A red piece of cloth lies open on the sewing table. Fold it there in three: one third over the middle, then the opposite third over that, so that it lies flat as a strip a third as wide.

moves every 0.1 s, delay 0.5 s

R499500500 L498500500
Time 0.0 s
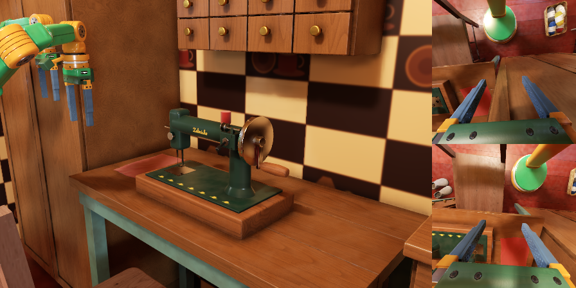C516 R406558507499600500429499570080e392505458 L363552565500600500428500570080e315500582

hold
R501500498501501499500
R504501495502503498500 L499500500
R508502492503506496500e497506490
R511504491504508495500e496508488
R513506491505508495500e496512486
R514508492506508495500e497516486
R515510495507508494500e498520486
R514512499508507493500e500524488
R512512506508505493500e503526492
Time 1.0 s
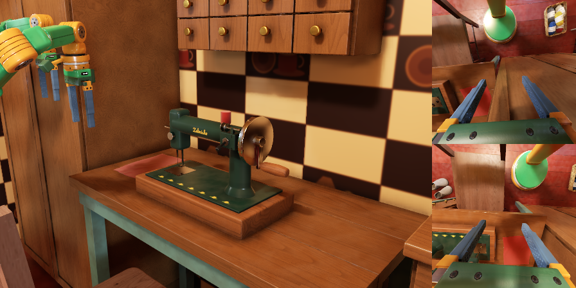C516 R409558504503600504433499574080e391509453 L364552565500600500428500570080e316500582

R510511513508502493500e506527497
R509510520509500493500e509527502
R507507527509498492500e512524507
R505502532508496491500
R502498534507494490500e513518514
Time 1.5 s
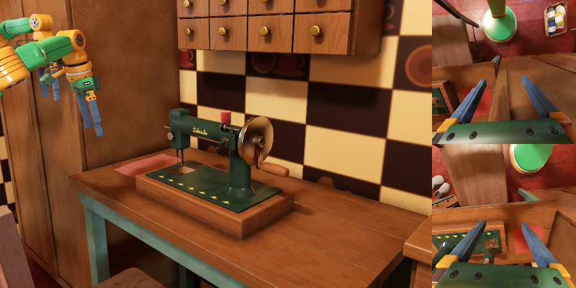C516 R417564502513598516444494583080e391520447 L364552565500600500428500570080e315500583

R501494535507493490500e512510515 Le501498499
R499491534507493490500e511506515
R498489530506493490500e510503514
R497489524504494491500e507500512 Le501500499
R497490519503495492500e507499510
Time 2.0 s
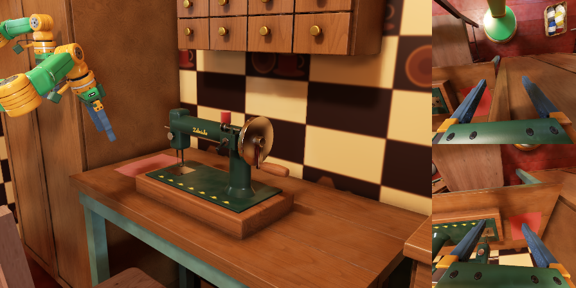C516 R422568515525592531441490580080e397533451 L364552565500600500428500570080e315500583

R497493513502496495500e505500506
R498496507e502500502
R499498502501499499500
hold
hold
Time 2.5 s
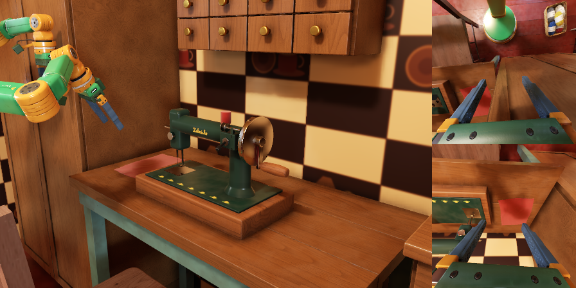C516 R422563530536583542431494572080e402534459 L363552565500600500428500570080e315500582

hold
hold
hold
R497499500
hold
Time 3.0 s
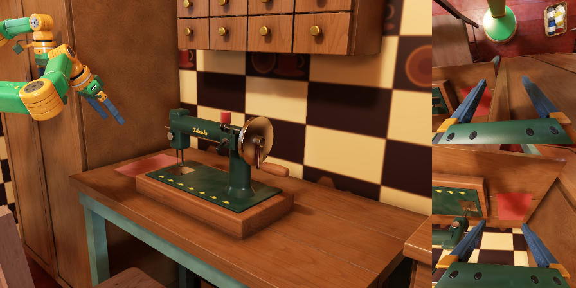C516 R422562532538581545428495569080e402534459 L364552565500600500428500570080e315500582

hold
hold
R498501500 L498501500
R498505500e500506500 L498506500e501509501
R499512500e500513501 L499513500e502516501
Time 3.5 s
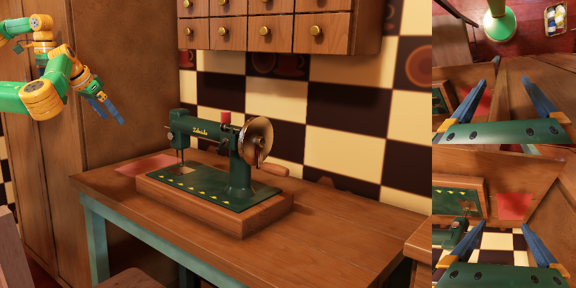C516 R421562532538581545428495569080e402534459 L364552565500600500428500570080e315500582

R499520500e500519500 L499519500e501520500
R499525500e499521499 L499525500e501522501
R499525500e499522499 L498525499e500523501
R498522500e500522500 L498522499e500523500
R498521499e500523501 L498521500e501523500
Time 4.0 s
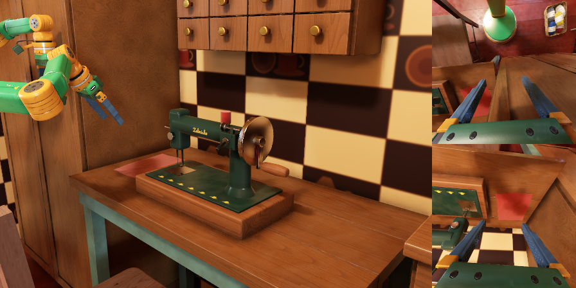C516 R421564532538581545428495569080e402536459 L363554565500600500428500570080e315503583

R499521499e500522501 L499521500e501522500
R499520500e500521501 L499520500e501521500
R499520500e500520501 L499521500e501521500
R498520500e500520501 L498520500e500521500
R499520500e500521501 L498520500e500521500
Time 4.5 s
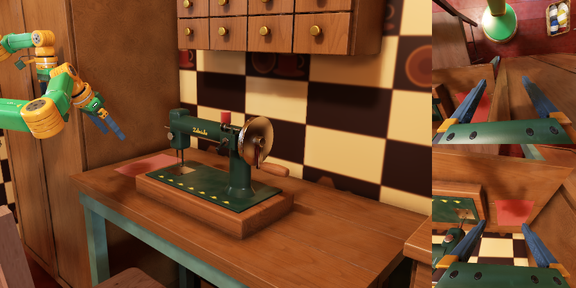C516 R421576532538581545428495569080e402548459 L363566565500600500428500570080e315515583

R499519500e501521501 L499519500e500521499
R499514500e502521503 L499515500e501519497
R499507500 L499508500e501512498
hold
L498500500
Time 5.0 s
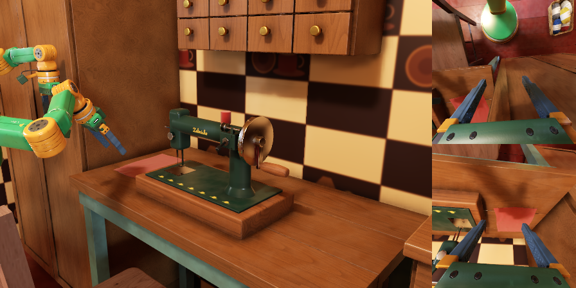C516 R421587532538581545428495569080e402558459 L363577565500600500428500570080e315525583

R498500500
hold
R499500500500500500487
R507501507
R518503515500500500468
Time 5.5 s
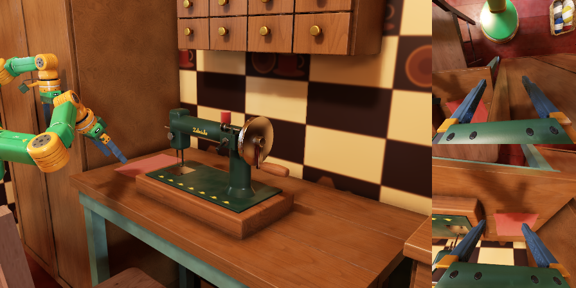C516 R421592532537581545428495569080e402564459 L364582565500600500428500570080e315530582

R529506524
R537509530500501499460
R540512533500501499460
R540514534500500498466
R539515533
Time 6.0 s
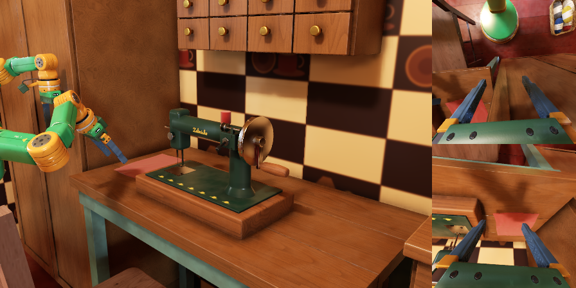C516 R423592534537581545428494569080e403565462 L363582565500600500428500570080e315530583

R538516532
R534516528
R529515524
R523513519
R518511515500501498500
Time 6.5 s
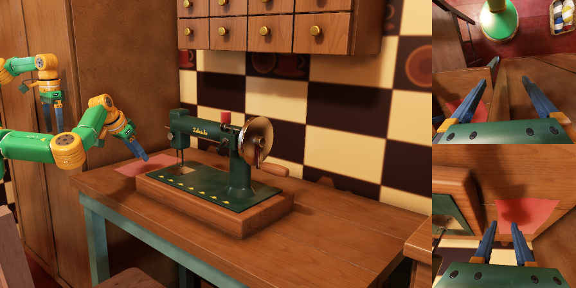C516 R443599551536582545428494569029e408569481 L363582565500600500428500570080e315530583

R511507509
hold
hold
hold
hold
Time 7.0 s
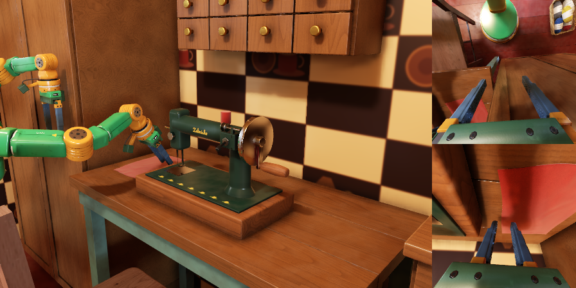C516 R459607564537581545428494569029e406569498 L363582565500600500428500570080e315530582

R499503499
R500507498500499500500
R500510497
R499510498
R498506500
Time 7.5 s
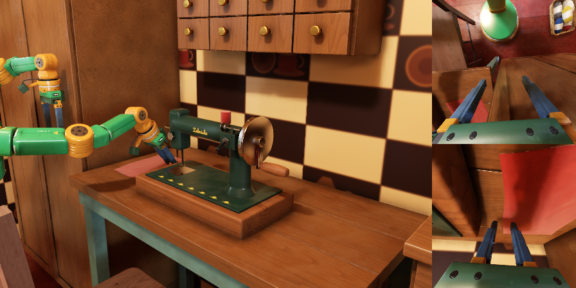C516 R461608565538581545429495570029e405569500 L363582565500600500428500570080e315530582

R498503500
R498503499
R498503499
R498503500
R498502500500500500494
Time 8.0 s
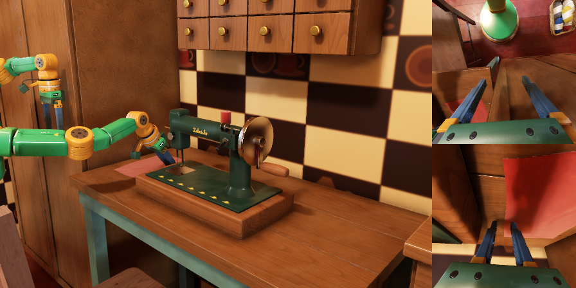C516 R461612564538581545428495569029e405571499 L363582565500600500428500570080e315530583

R498502500
R498502501500500500494
R497502501
R497503501500500500494
R497502502
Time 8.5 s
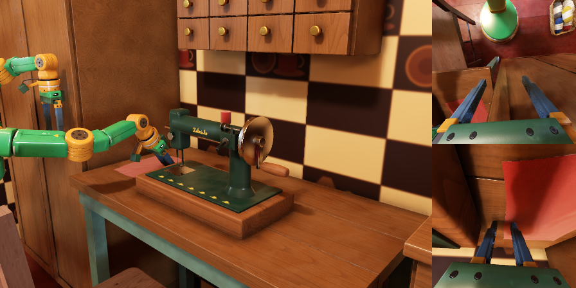C516 R461614564538581545428495569029e405571499 L363582565500600500428500570080e315530583

R497503502499500500496
R497502502497500498500
R498502501495500495497
R498502501493500492500
R498501501492500491500
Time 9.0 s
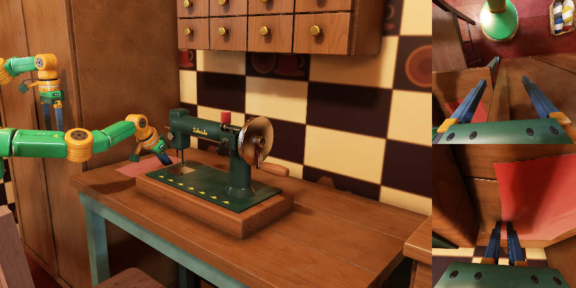C516 R461614565538580546428494569012e405572499 L363582565500600500428500570080e316530583

R498501502493500492500
R497502502494500493500
R497503501495500495500
R497503501
hold
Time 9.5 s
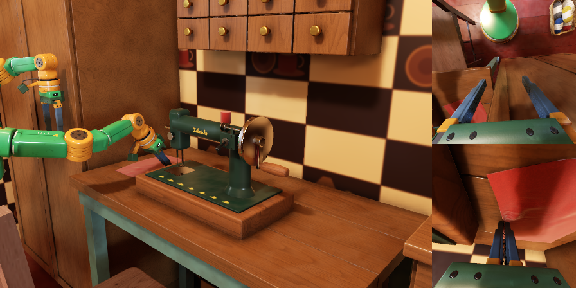C516 R460614566545580540428506570002e405572500 L363582565500600500428500570080e316530583

hold
hold
R502500497
R507497493
R510496491
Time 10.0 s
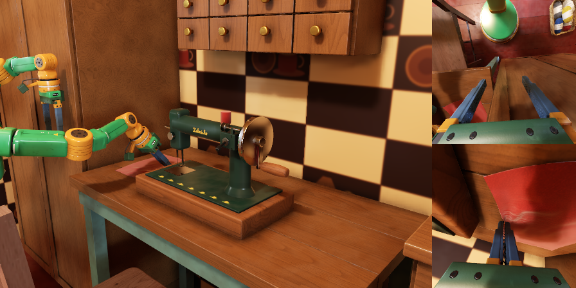C516 R459614566552578534430517569002e404572502 L363582565500600500428500570080e316530583

R509496491
R505497493
hold
hold
hold
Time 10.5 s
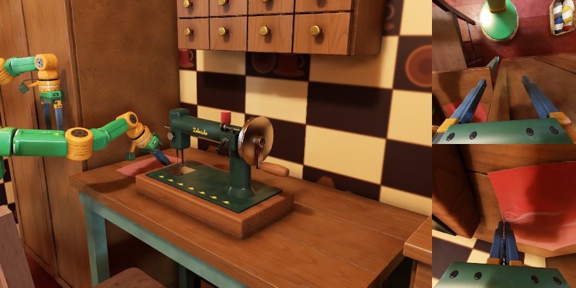C516 R461613565551579533429517569002e405571501 L363582565500600500428500570080e315530583

R497498501496500494500
R496495502491499489500
R494491504489499486500
R492488505488500486500
R491487506489500486500e495494514
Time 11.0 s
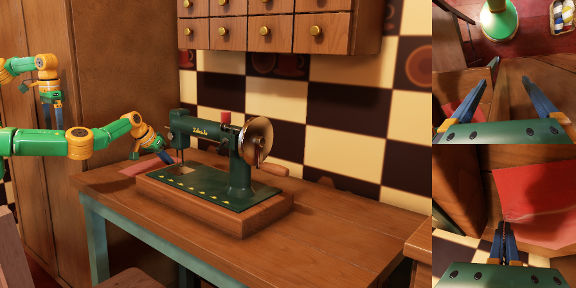C516 R464612563552579533429517569002e405570500 L363582565500600500428500570080e315530582

R489487508490499487500e495490515
R486489510494499492500e495491514
R483491512e494494514
R475496518e492495517
R469502524e487500521
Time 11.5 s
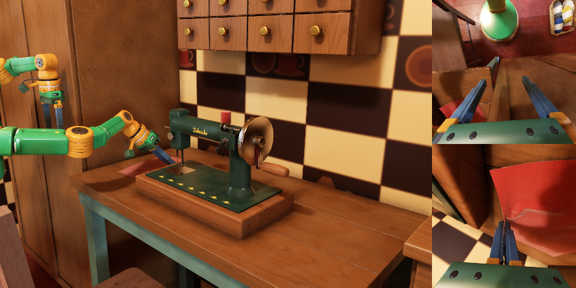C516 R461609565567572521435542563001e404569505 L363582565500600500428500570080e315530583

R471510522504499505500
R478517517507499510500
R488514509506499508500
hold
hold
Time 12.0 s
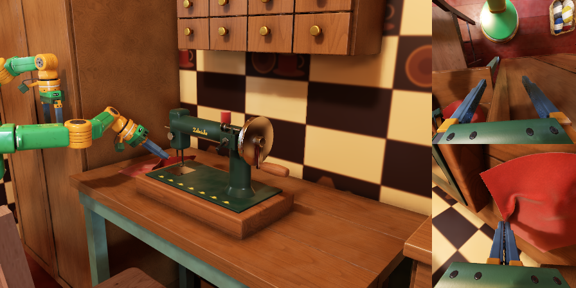C516 R452605572573566516439553559001e400566513 L363582565500600500428500570080e315530582

hold
hold
hold
R499500499
hold
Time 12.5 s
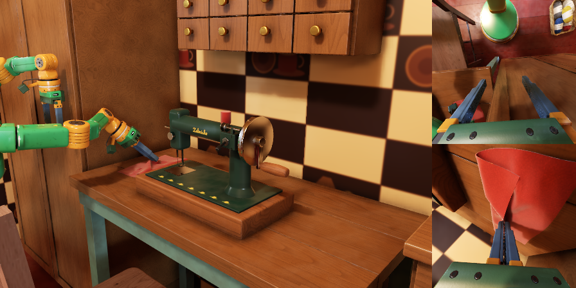C516 R445610578566572522434542562001e399568514 L363582565500600500428500570080e315530583

hold
hold
R499499499500500500514
hold
hold
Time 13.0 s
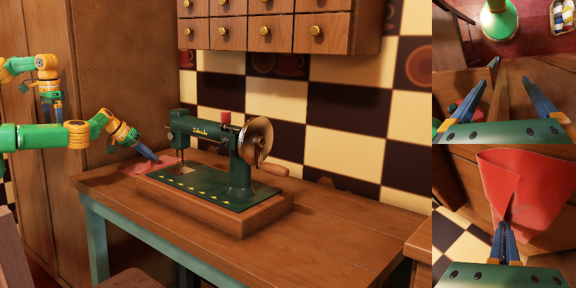C516 R445610578566572522434542562001e399568514 L363582565500600500428500570080e315530583

R499500499
R496496501502500502505
R492488503506500507500
R487486506509500511505
R484491509510500513500
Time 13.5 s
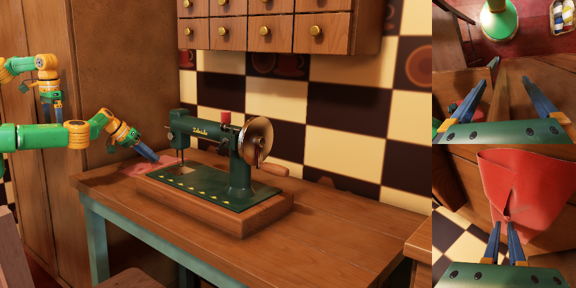C516 R445610578566572522434542562015e399568514 L363582565500600500428500570080e315530583

R479497513511500513500
R476502515511500513500
R477508514509500511500
R482513511506500507500
R488513506503499503503
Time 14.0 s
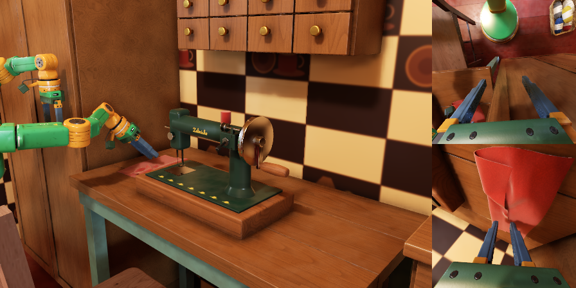C516 R441606580558576529430529565025e400566513 L363582565500600500428500570080e315530583

R494507503501499501500
hold
hold
hold
hold
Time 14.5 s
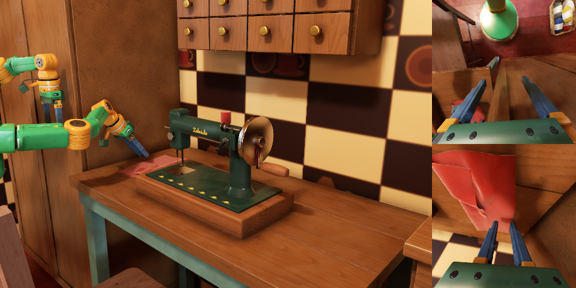C516 R431610587544580540427506568025e400569512 L363582565500600500428500570080e315530583

R499500499
hold
hold
hold
R497501501
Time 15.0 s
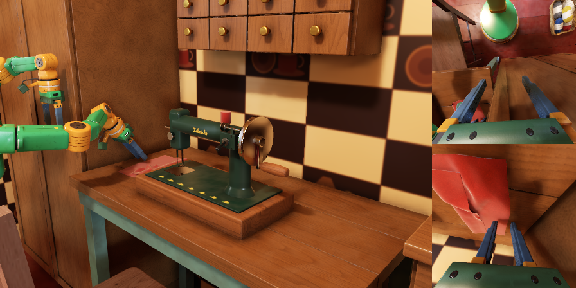C516 R431611587543580541427505568028e400569513 L363582565500600500428500570080e315530583

R493504505501501501500
R493507506501501502500
R496508503
R498506501
R499504499
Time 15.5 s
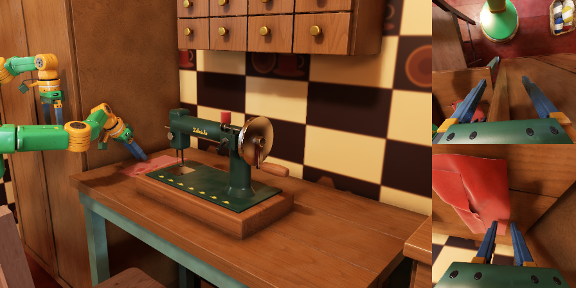C516 R431611587543580541427505568028e399569513 L363582565500600500428500570080e315530583

R499503499
R499503499
R499503498500500500494
R500503498
R501503497499500500492
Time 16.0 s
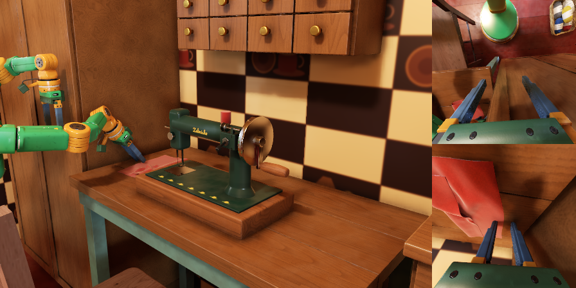C516 R429614589542581541427503568028e398570514 L363582565500600500428500570080e315530583

R502503496
R502503496499500500494
R503503496
R502503497501500502497
R502503497503500505500
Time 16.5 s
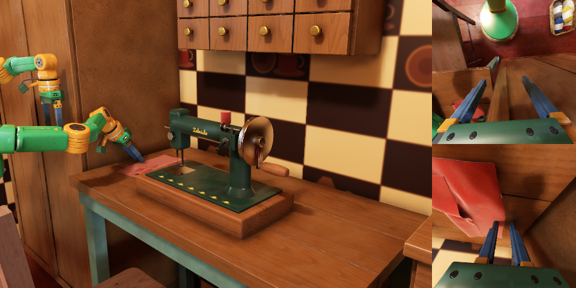C516 R429614589542580542427503568017e399571514 L363582565500600500428500570080e315530583

R501503497505500508497
R501503497506500509500
R501504498506500509500
R501504498506500509500
R501504498504500507500
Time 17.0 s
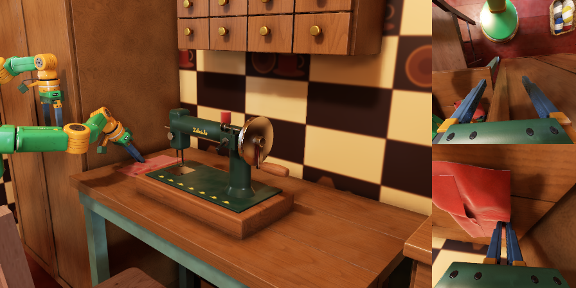C516 R430614588541580543427501568008e400571512 L363582565500600500428500570080e316530583

R501504497
hold
hold
R501504498
hold
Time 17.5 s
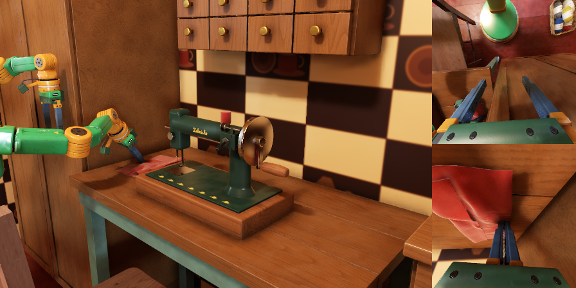C516 R430613588530580552428483567002e402572507 L363582565500600500428500570080e316530583

hold
R498501501
R495498503
R491497506
R490497506
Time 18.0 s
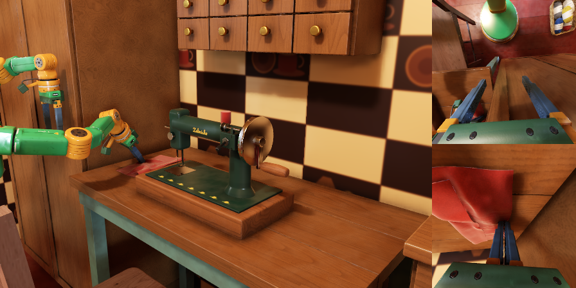C516 R430613587528580553428481567002e402573507 L363582565500600500428500570080e316530583

R493497504501500500500
hold
hold
hold
R499497498504500505500
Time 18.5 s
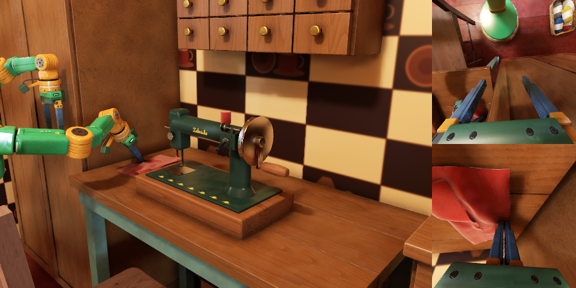C516 R428613589528581552428481567002e401572509 L364582565500600500428500570080e315530583

R500493497508500511500 L499500499
R503490496511500514500
R505488495512500514500
R506487493511500513500
R508487492509500511500
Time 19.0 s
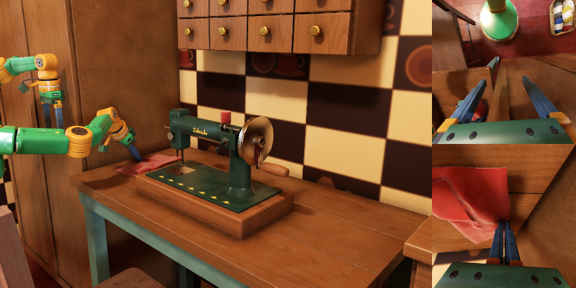C516 R427612590527580553428480567002e402572508 L363582565500600500428500570080e315530583

R510488490505500507500
R514490487
R521496481
R528502476499500499500
R526513478496500495500
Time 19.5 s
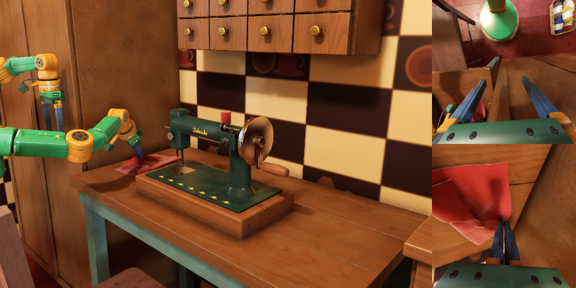C516 R430606587509573568437451560002e404573501 L363582565500600500428500570080e315530583

R519520483492500490500
R510515491493501492500
R502505496497501496500
hold
R498500500
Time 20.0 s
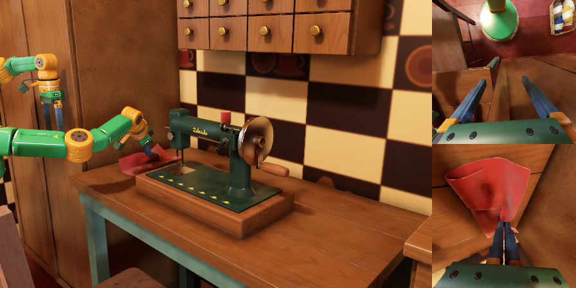C516 R441604579506571570438448559002e405571498 L363582565500600500428500570080e315530583

hold
hold
hold
hold
hold
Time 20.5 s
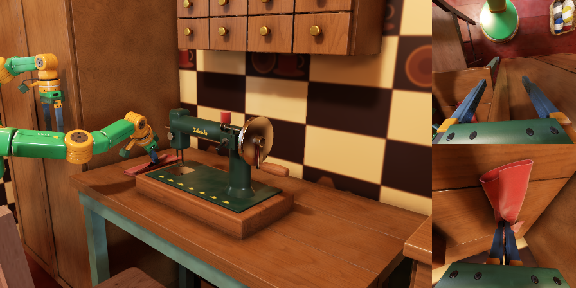C516 R445609575513575565434458562002e406572497 L363582565500600500428500570080e315530583

R498499500
hold
hold
hold
R500496500497498496500
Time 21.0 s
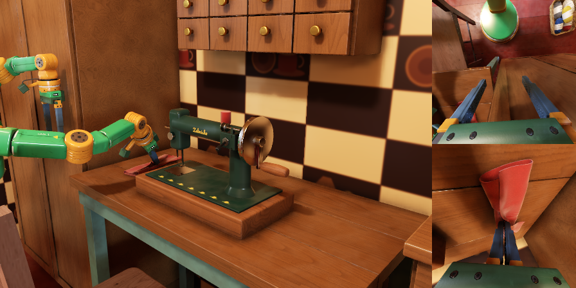C516 R445609575513575565434458562002e406572497 L363582565500600500428500570080e315530583

R502493500495496493500
R503497500494495492500
R503504500495495493500
R501505500497497496500
hold
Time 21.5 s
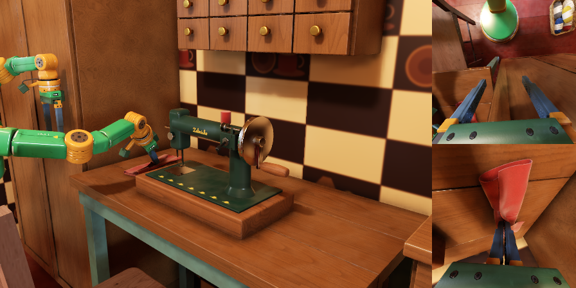C516 R445609575513575564434458562002e405571498 L363582565500600500428500570080e315530583

hold
hold
R498500500500500500514
hold
hold
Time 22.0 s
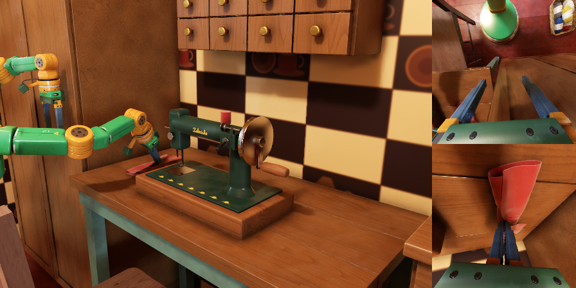C516 R447610576517578560426470560002e405570501 L363582565500600500428500570080e315530583

R499499499
R498493499499501497508
R497483499498503493500
R494478503496504489503
R490481511495505487500
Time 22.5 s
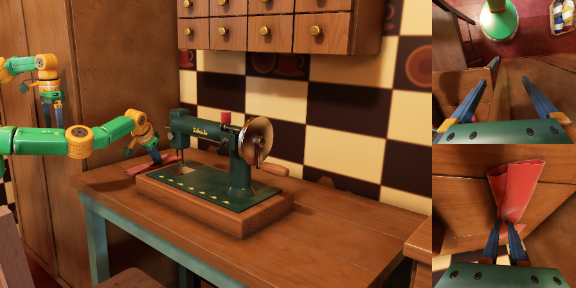C516 R447610576517579560426470560016e405570501 L363582565500600500428500570080e315530583

R484486522495505486500
R480490531496505487500
R480493532497503489500
R483496526497502493500
R488498516499501496500
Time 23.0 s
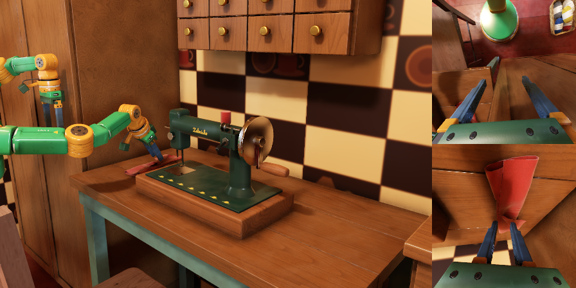C516 R446603577528579555426481565027e405567501 L363582564500600500428500570080e315530583

hold
hold
R500500499500500500500
hold
hold
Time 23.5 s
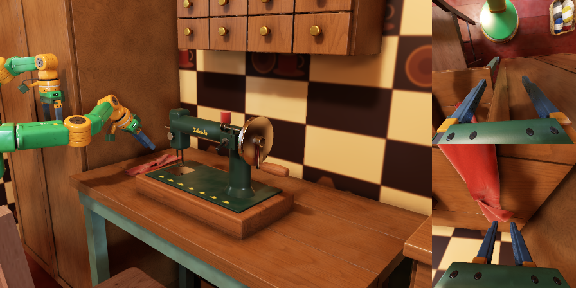C516 R437600591546576546429500570027e399564514 L363582565500600500428500570080e316530583

R498500499
hold
hold
R502505506502499497500
R505511513504497494500
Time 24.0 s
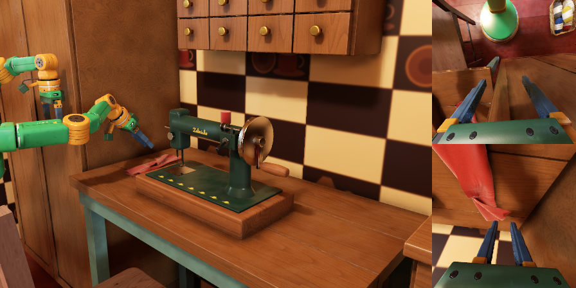C516 R437600592547575546429500570027e399564515 L363582565500600500428500570080e315530583

R506515517506496492500
R506516518507496492500
R505514516506497493500
R504510512504497494500
R501505507
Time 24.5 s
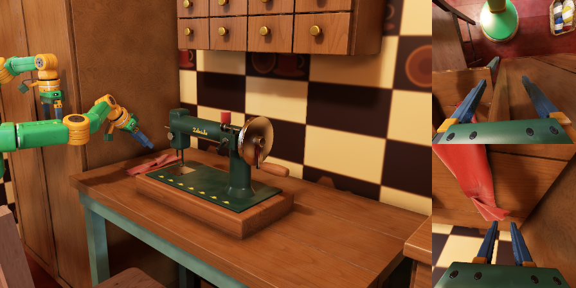C516 R437602593548573548428501570027e398566515 L363582565500600500428500570080e315530583

R499502502
R498500499501500500500
hold
hold
hold
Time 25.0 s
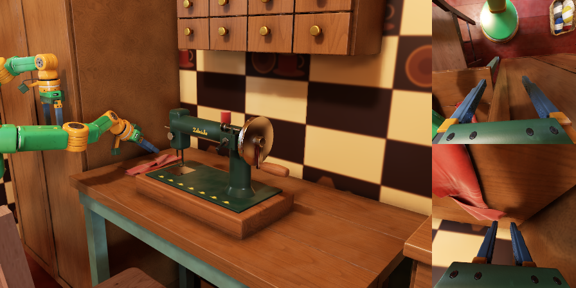C516 R441609601553562557425504566027e396571518 L363582565500600500428500570080e315530583

hold
R500500499
hold
hold
R499499499
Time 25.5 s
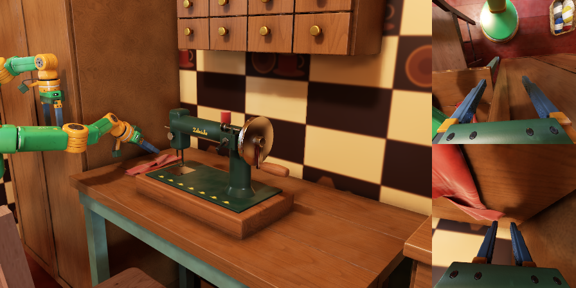C516 R441609601553562558425503566027e396571518 L363582565500600500428500570080e315530583

hold
hold
R499501499500500499500
R499504500
R499507500
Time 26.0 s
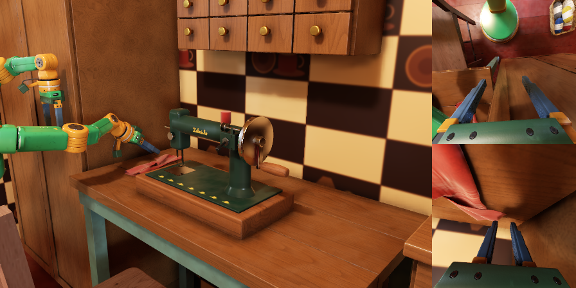C516 R441609602553562558425503566027e396571518 L363582565500600500428500570080e315530583

R499508500
R499507499
R498507499
R499506498
R499504498
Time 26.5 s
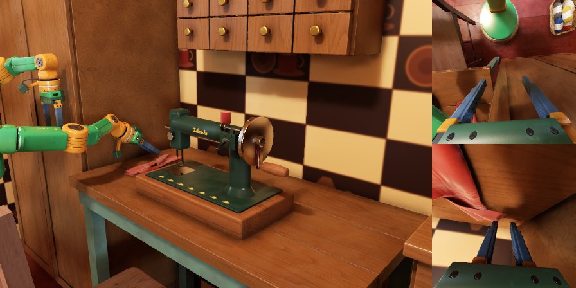C516 R441610602554561558425504566027e395572518 L363582565500600500428500570080e315530583

R499503498
hold
R500503498499500500495
hold
R502503497499501500493
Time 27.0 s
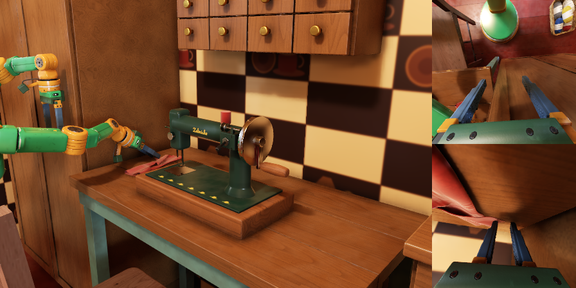C516 R441614602554561558425504566027e395574518 L363582565500600500428500570080e315530583

R503503496
R504503495499501500491
R504503494499501500491
R502503496500500502500 L500500500
R502503497503500505500
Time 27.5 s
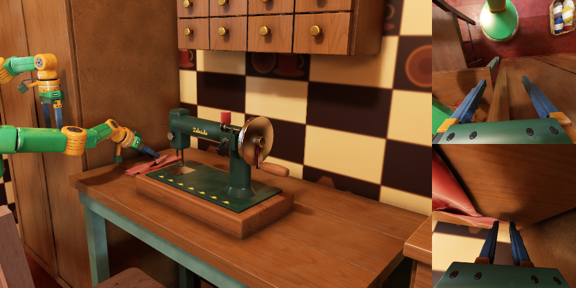C516 R441614602554561558425504566018e394574518 L363582565500600500428500570080e316530583

R502503497505500508497
R502503497507500509500
R501503497507500509500
R501503497506500509500
R501504497504500507500
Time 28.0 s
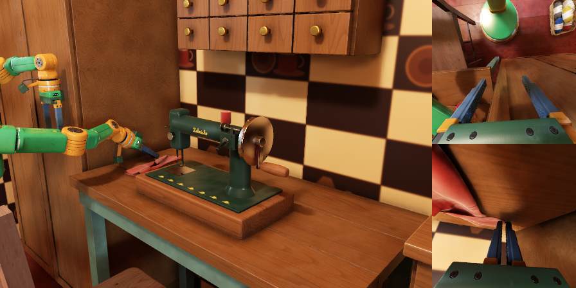C516 R442614601553561559425502566007e396574517 L363582565500600500428500570080e316530583

R501504497
R501504497
hold
hold
hold
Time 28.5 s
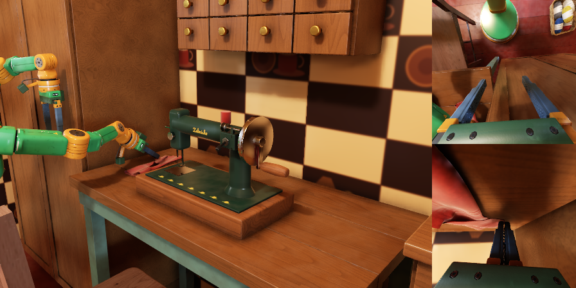C516 R443613600545560567426483565001e398575513 L363582565500600500428500570080e316530583

R503495497503505505500
R505487496507510509500
R507483497510512510500
R508484497511512509500
R510487497511512508500
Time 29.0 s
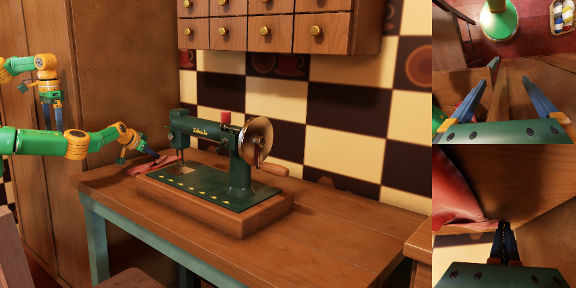C516 R443613600544559567426481565001e398575513 L363582565500600500428500570080e316530583

R514491496512513507500
R518497496512513507500
R520502496512512507500
R518509495511510506500
R514513495510508504500
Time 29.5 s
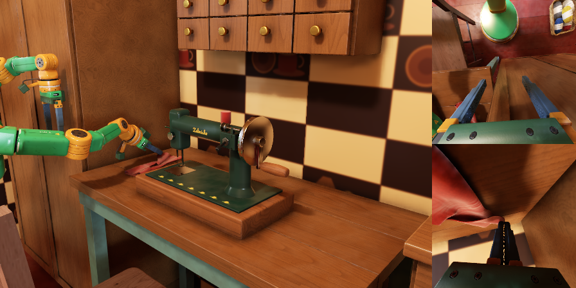C516 R447607599547557568442462572001e399574511 L363582565500600500428500570080e315530583

R507509496506505502500
hold
hold
R498499499
hold
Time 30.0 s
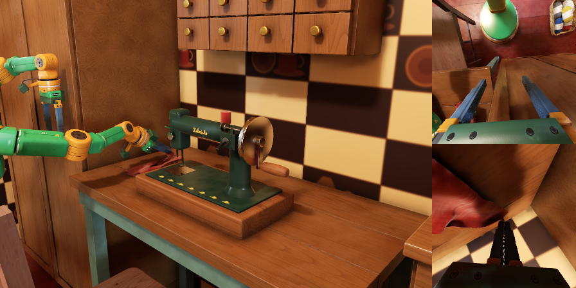C516 R457609597555549568464441572001e398577513 L363582565500600500428500570080e315530583

R498499499500500500512
hold
hold
hold
R498498499499500499507
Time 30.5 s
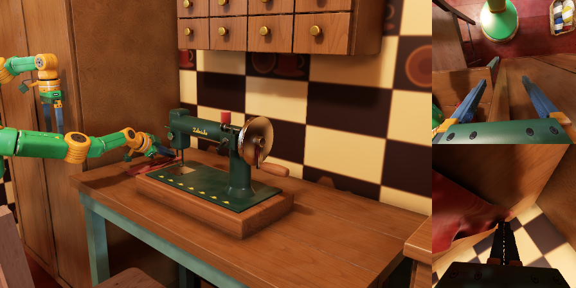C516 R459610597556548568467438571001e397577513 L363582565500600500428500570080e315530583

R497489497495497499500
R495479494490494500508
R492475490486492500500
R488477487485491499508
R485480483485490499500
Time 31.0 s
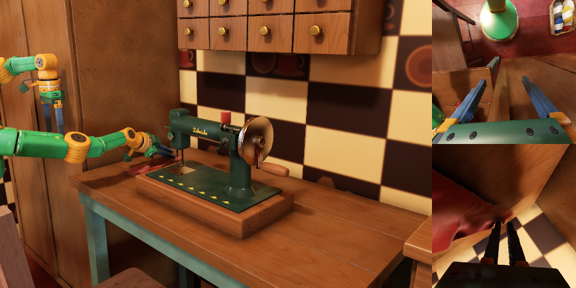C516 R459610597556548568467438571020e397577513 L363582565500600500428500570080e315530583

R483482479485490500508
R481484476485491500500
R479485474485491500509
R478486473485491500500
R478485474484491500510
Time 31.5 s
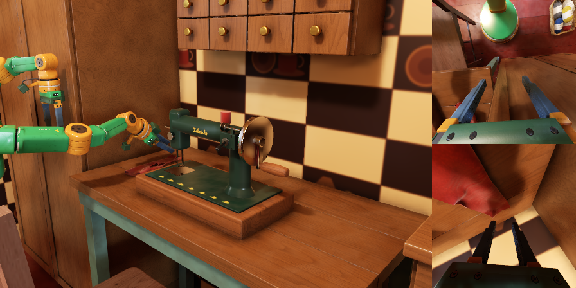C516 R455600593548560563456454577036e401568510 L363582565500600500428500570080e315530583

R477486474484491500500
R476486474484491500510
R476486473485491500500
R476487473485491500507
R478490476487492500500
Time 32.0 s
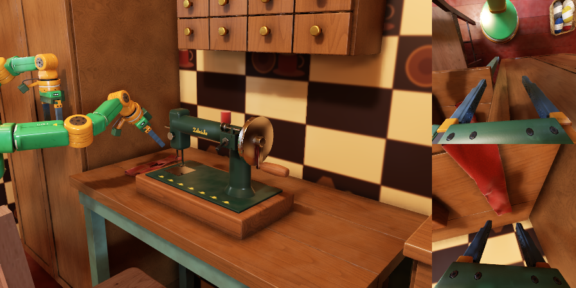C516 R445592580538576553442475578062e405561503 L363582565500600499428500570080e315530583

R482492481490494500500
R489496489494497500500
hold
hold
hold
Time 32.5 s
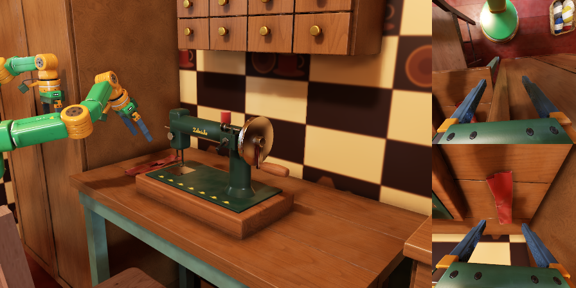C516 R433584567532587537429496570080e405554499 L363582565500600500428500570080e315530583

hold
hold
hold
R498499501
hold
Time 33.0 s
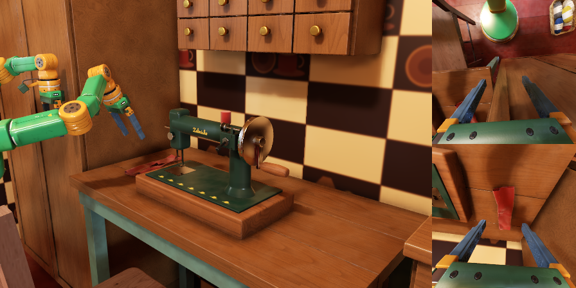C516 R430583563530590532426501567080e405553499 L363582565500600500428500570080e315530583

hold
hold
R507511503503500498467
R515522506505500496460
R518531507506500495460
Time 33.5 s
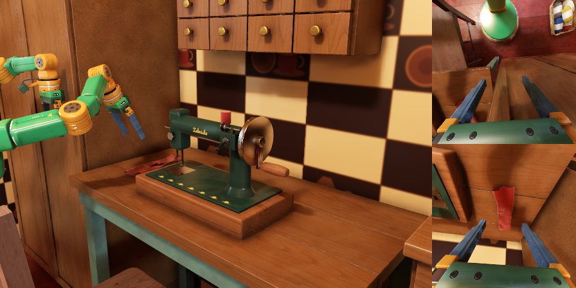C516 R430583563530590532426500567080e405553499 L363582565500600500428500570080e315530583

R517536507506499494460
R513538505506499495466
R508537503504500497500
R503530501502500498500
R500522501
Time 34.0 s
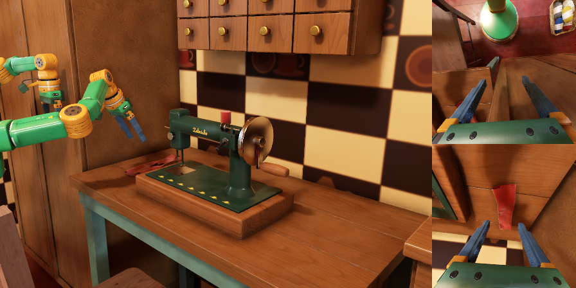C516 R434589565533587536426500568041e406558497 L363582565500600500428500570080e315530583

R499518500
R499516499
R499511499
R498505500
R498498500
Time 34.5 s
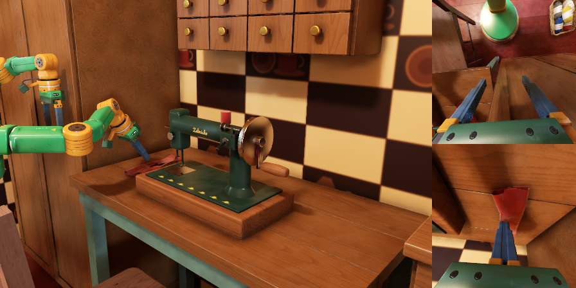C516 R439607567538582542426500568000e407567493 L363582565500600500428500570080e315530583

R500491501
R505484506
R510482513
R512488517
R512497517
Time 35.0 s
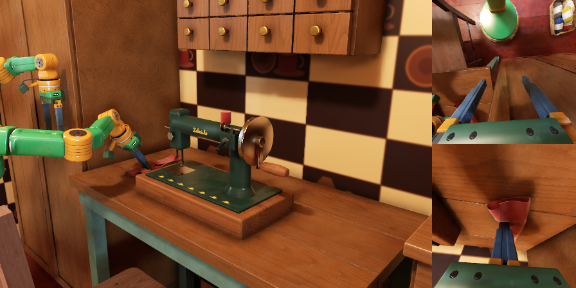C516 R439613567539582542426500568000e407569492 L363582565500600500428500570080e315530583

R507507511
R502513504
R499514500
R499512499
hold
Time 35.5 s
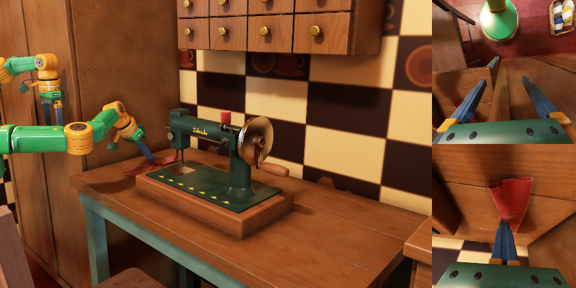C516 R444607572538582542426499568000e405566501 L363582565500600500428500570080e315530583

R498501500
R498490501
R499479501
R499473501
R499474501
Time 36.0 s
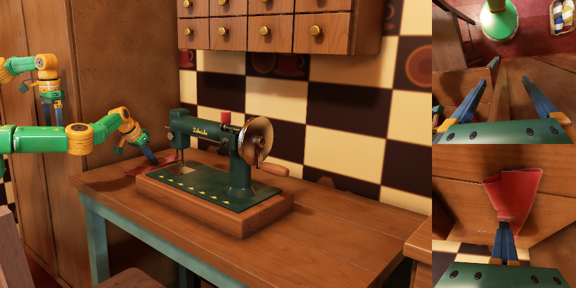C516 R445613574539582542426500568000e405568501 L363582565500600500428500570080e315530583

R498483501
hold
hold
hold
R492491493498500501517
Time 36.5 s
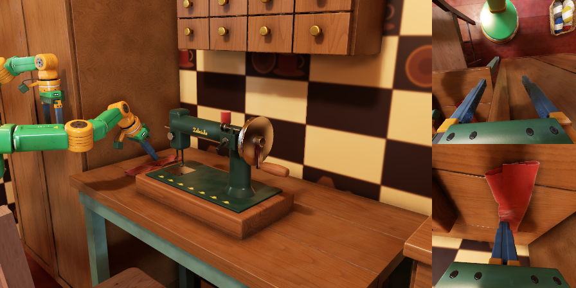C516 R445604575538582542426500568000e405564503 L363582565500600500428500570080e315530583

R484482486496500503540e502495496
R477475481495501504534e501491494
R473472478495501505537
R472470477494500506500
R472470478494500506516
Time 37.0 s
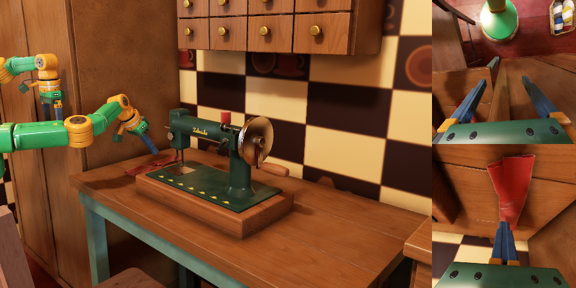C516 R445602575538582542426500568000e405562503 L363582565500600500428500570080e315530583

R477477482494500505500
R483483487495501504500
R490491493
R495497497499500501500
hold
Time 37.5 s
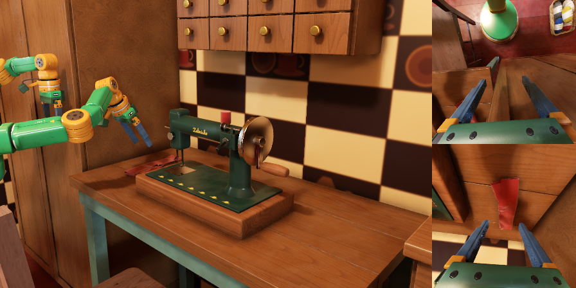C516 R432586564531589534426500567080e405555499 L363582565500600500428500570080e315531582

R499500499
hold
hold
R507511497500498499465
R515523493500496499460
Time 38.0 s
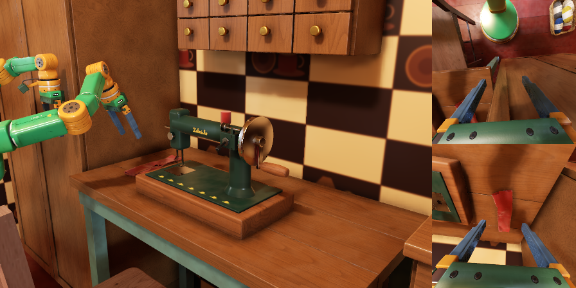C516 R427582560528591530426500568080e405552499 L363582565500600500428500570080e315531582

R519533491501496500460
R519538491501496500460
R515540493501497499475
R510537495500498499500
R505530497
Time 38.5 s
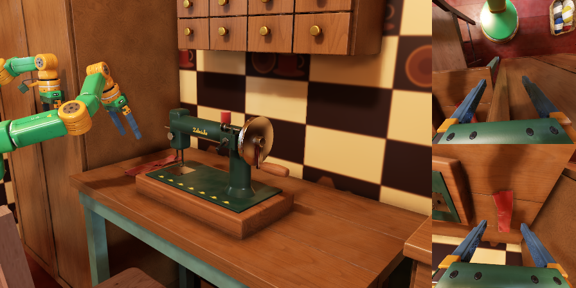C516 R429585560528591530425501566054e406555496 L363582565500600500428500570080e315531582

R503524498
R501520499
R500517500
R500511500
hold
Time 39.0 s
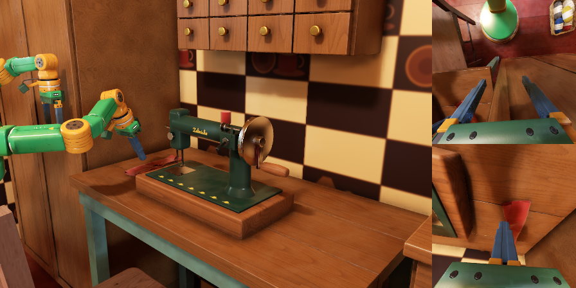C516 R438604556526591533422500562000e408565490 L363582565500600500428500570080e315531582

hold
hold
hold
R498500500
R498501500
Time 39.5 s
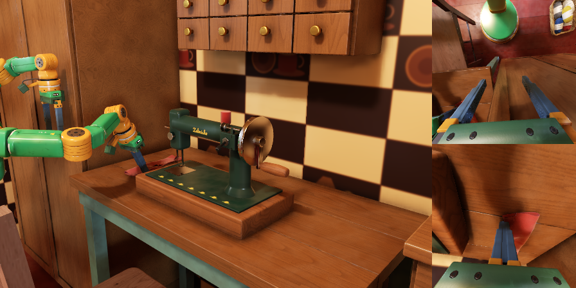C516 R439613556526591533422500562000e408568489 L363582565500600500428500570080e315531582

hold
R499501499
R499501499
R497501499500501500500
R494501498500503500500
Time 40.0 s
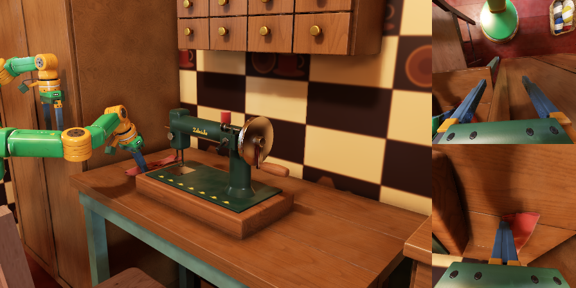C516 R439613556527591533422500563000e408568489 L363582565500600500428500570080e315531582

R491501497500506500500
R489501496501508500500
R488501495501509500500
R488501495500509500500
R491501496500506500500
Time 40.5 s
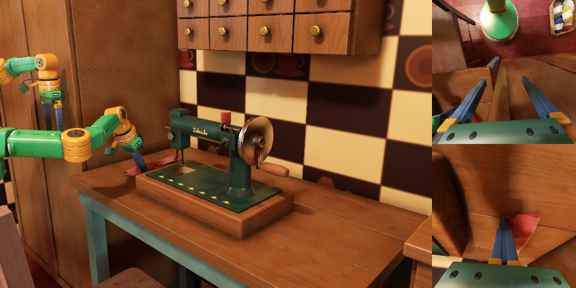C516 R439614555527591532423500563000e408568488 L363582565500600500428500570080e315531582

R495501498500503501500
hold
hold
R498487499
R496472498499500500517
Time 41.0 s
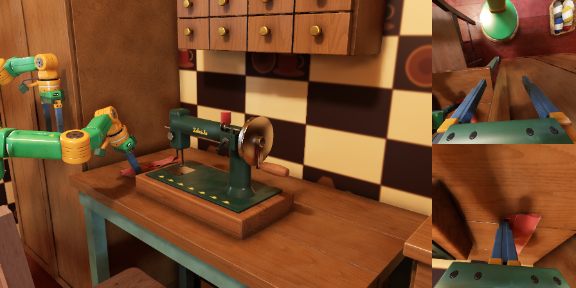C516 R434614553532590529432500574000e408569486 L363582565500600500428500570080e316531582

R493458500
R490452502499499500540
R487451504499497501537
R484455507498496502540
R484463508498497502526
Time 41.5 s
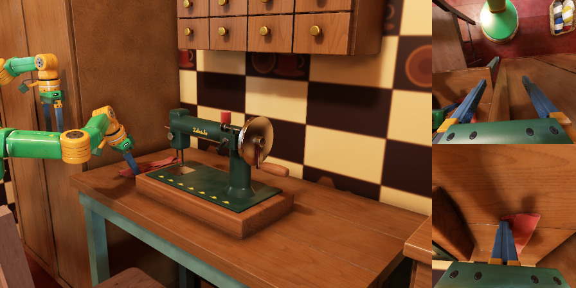C516 R433610553531591529433500575002e408567487 L363582565500600500428500570080e316531582

R486473507498497501500e494479513
R492485504e496486505
hold
hold
hold
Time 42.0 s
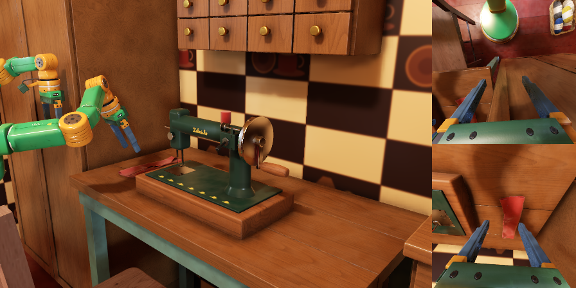C516 R427587555529592528430500572080e406555494 L363582565500600500428500570080e316531582

R498500500
hold
hold
hold
hold
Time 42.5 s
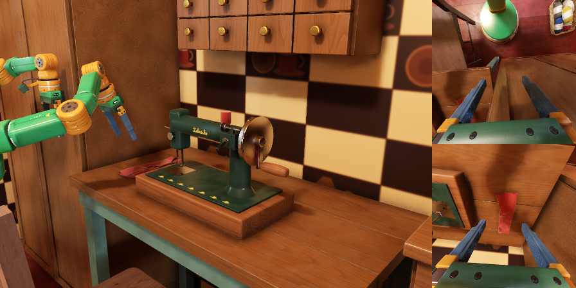C516 R425582556527592527429500570080e405551496 L363582565500600500428500570080e315531582

hold
hold
hold
hold
hold
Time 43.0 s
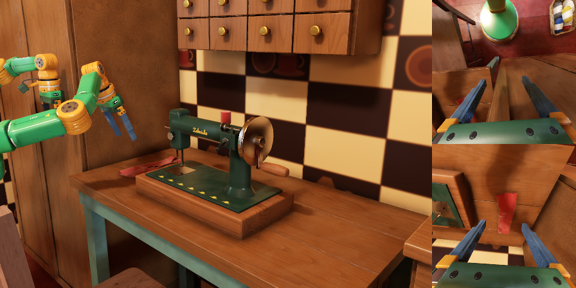C516 R424582556527592527429500570080e405551496 L363582565500600500428500570080e315531582

hold
hold
hold
hold
hold
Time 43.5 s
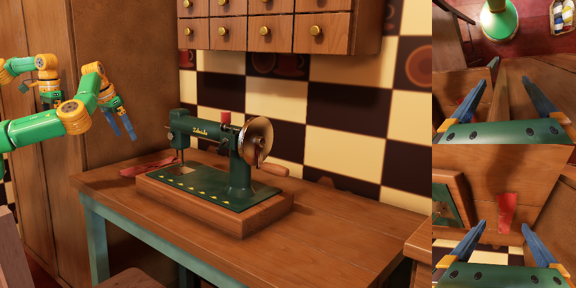C516 R424582556527592527429500570080e405551496 L363582565500600500428500570080e315531582

hold
hold
hold
hold
hold
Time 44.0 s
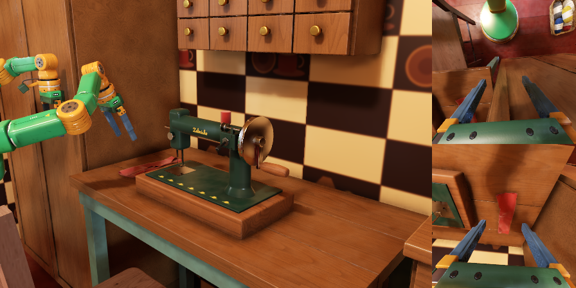C516 R424582556527592527429500570080e405551496 L363582565500600500428500570080e315531582

done
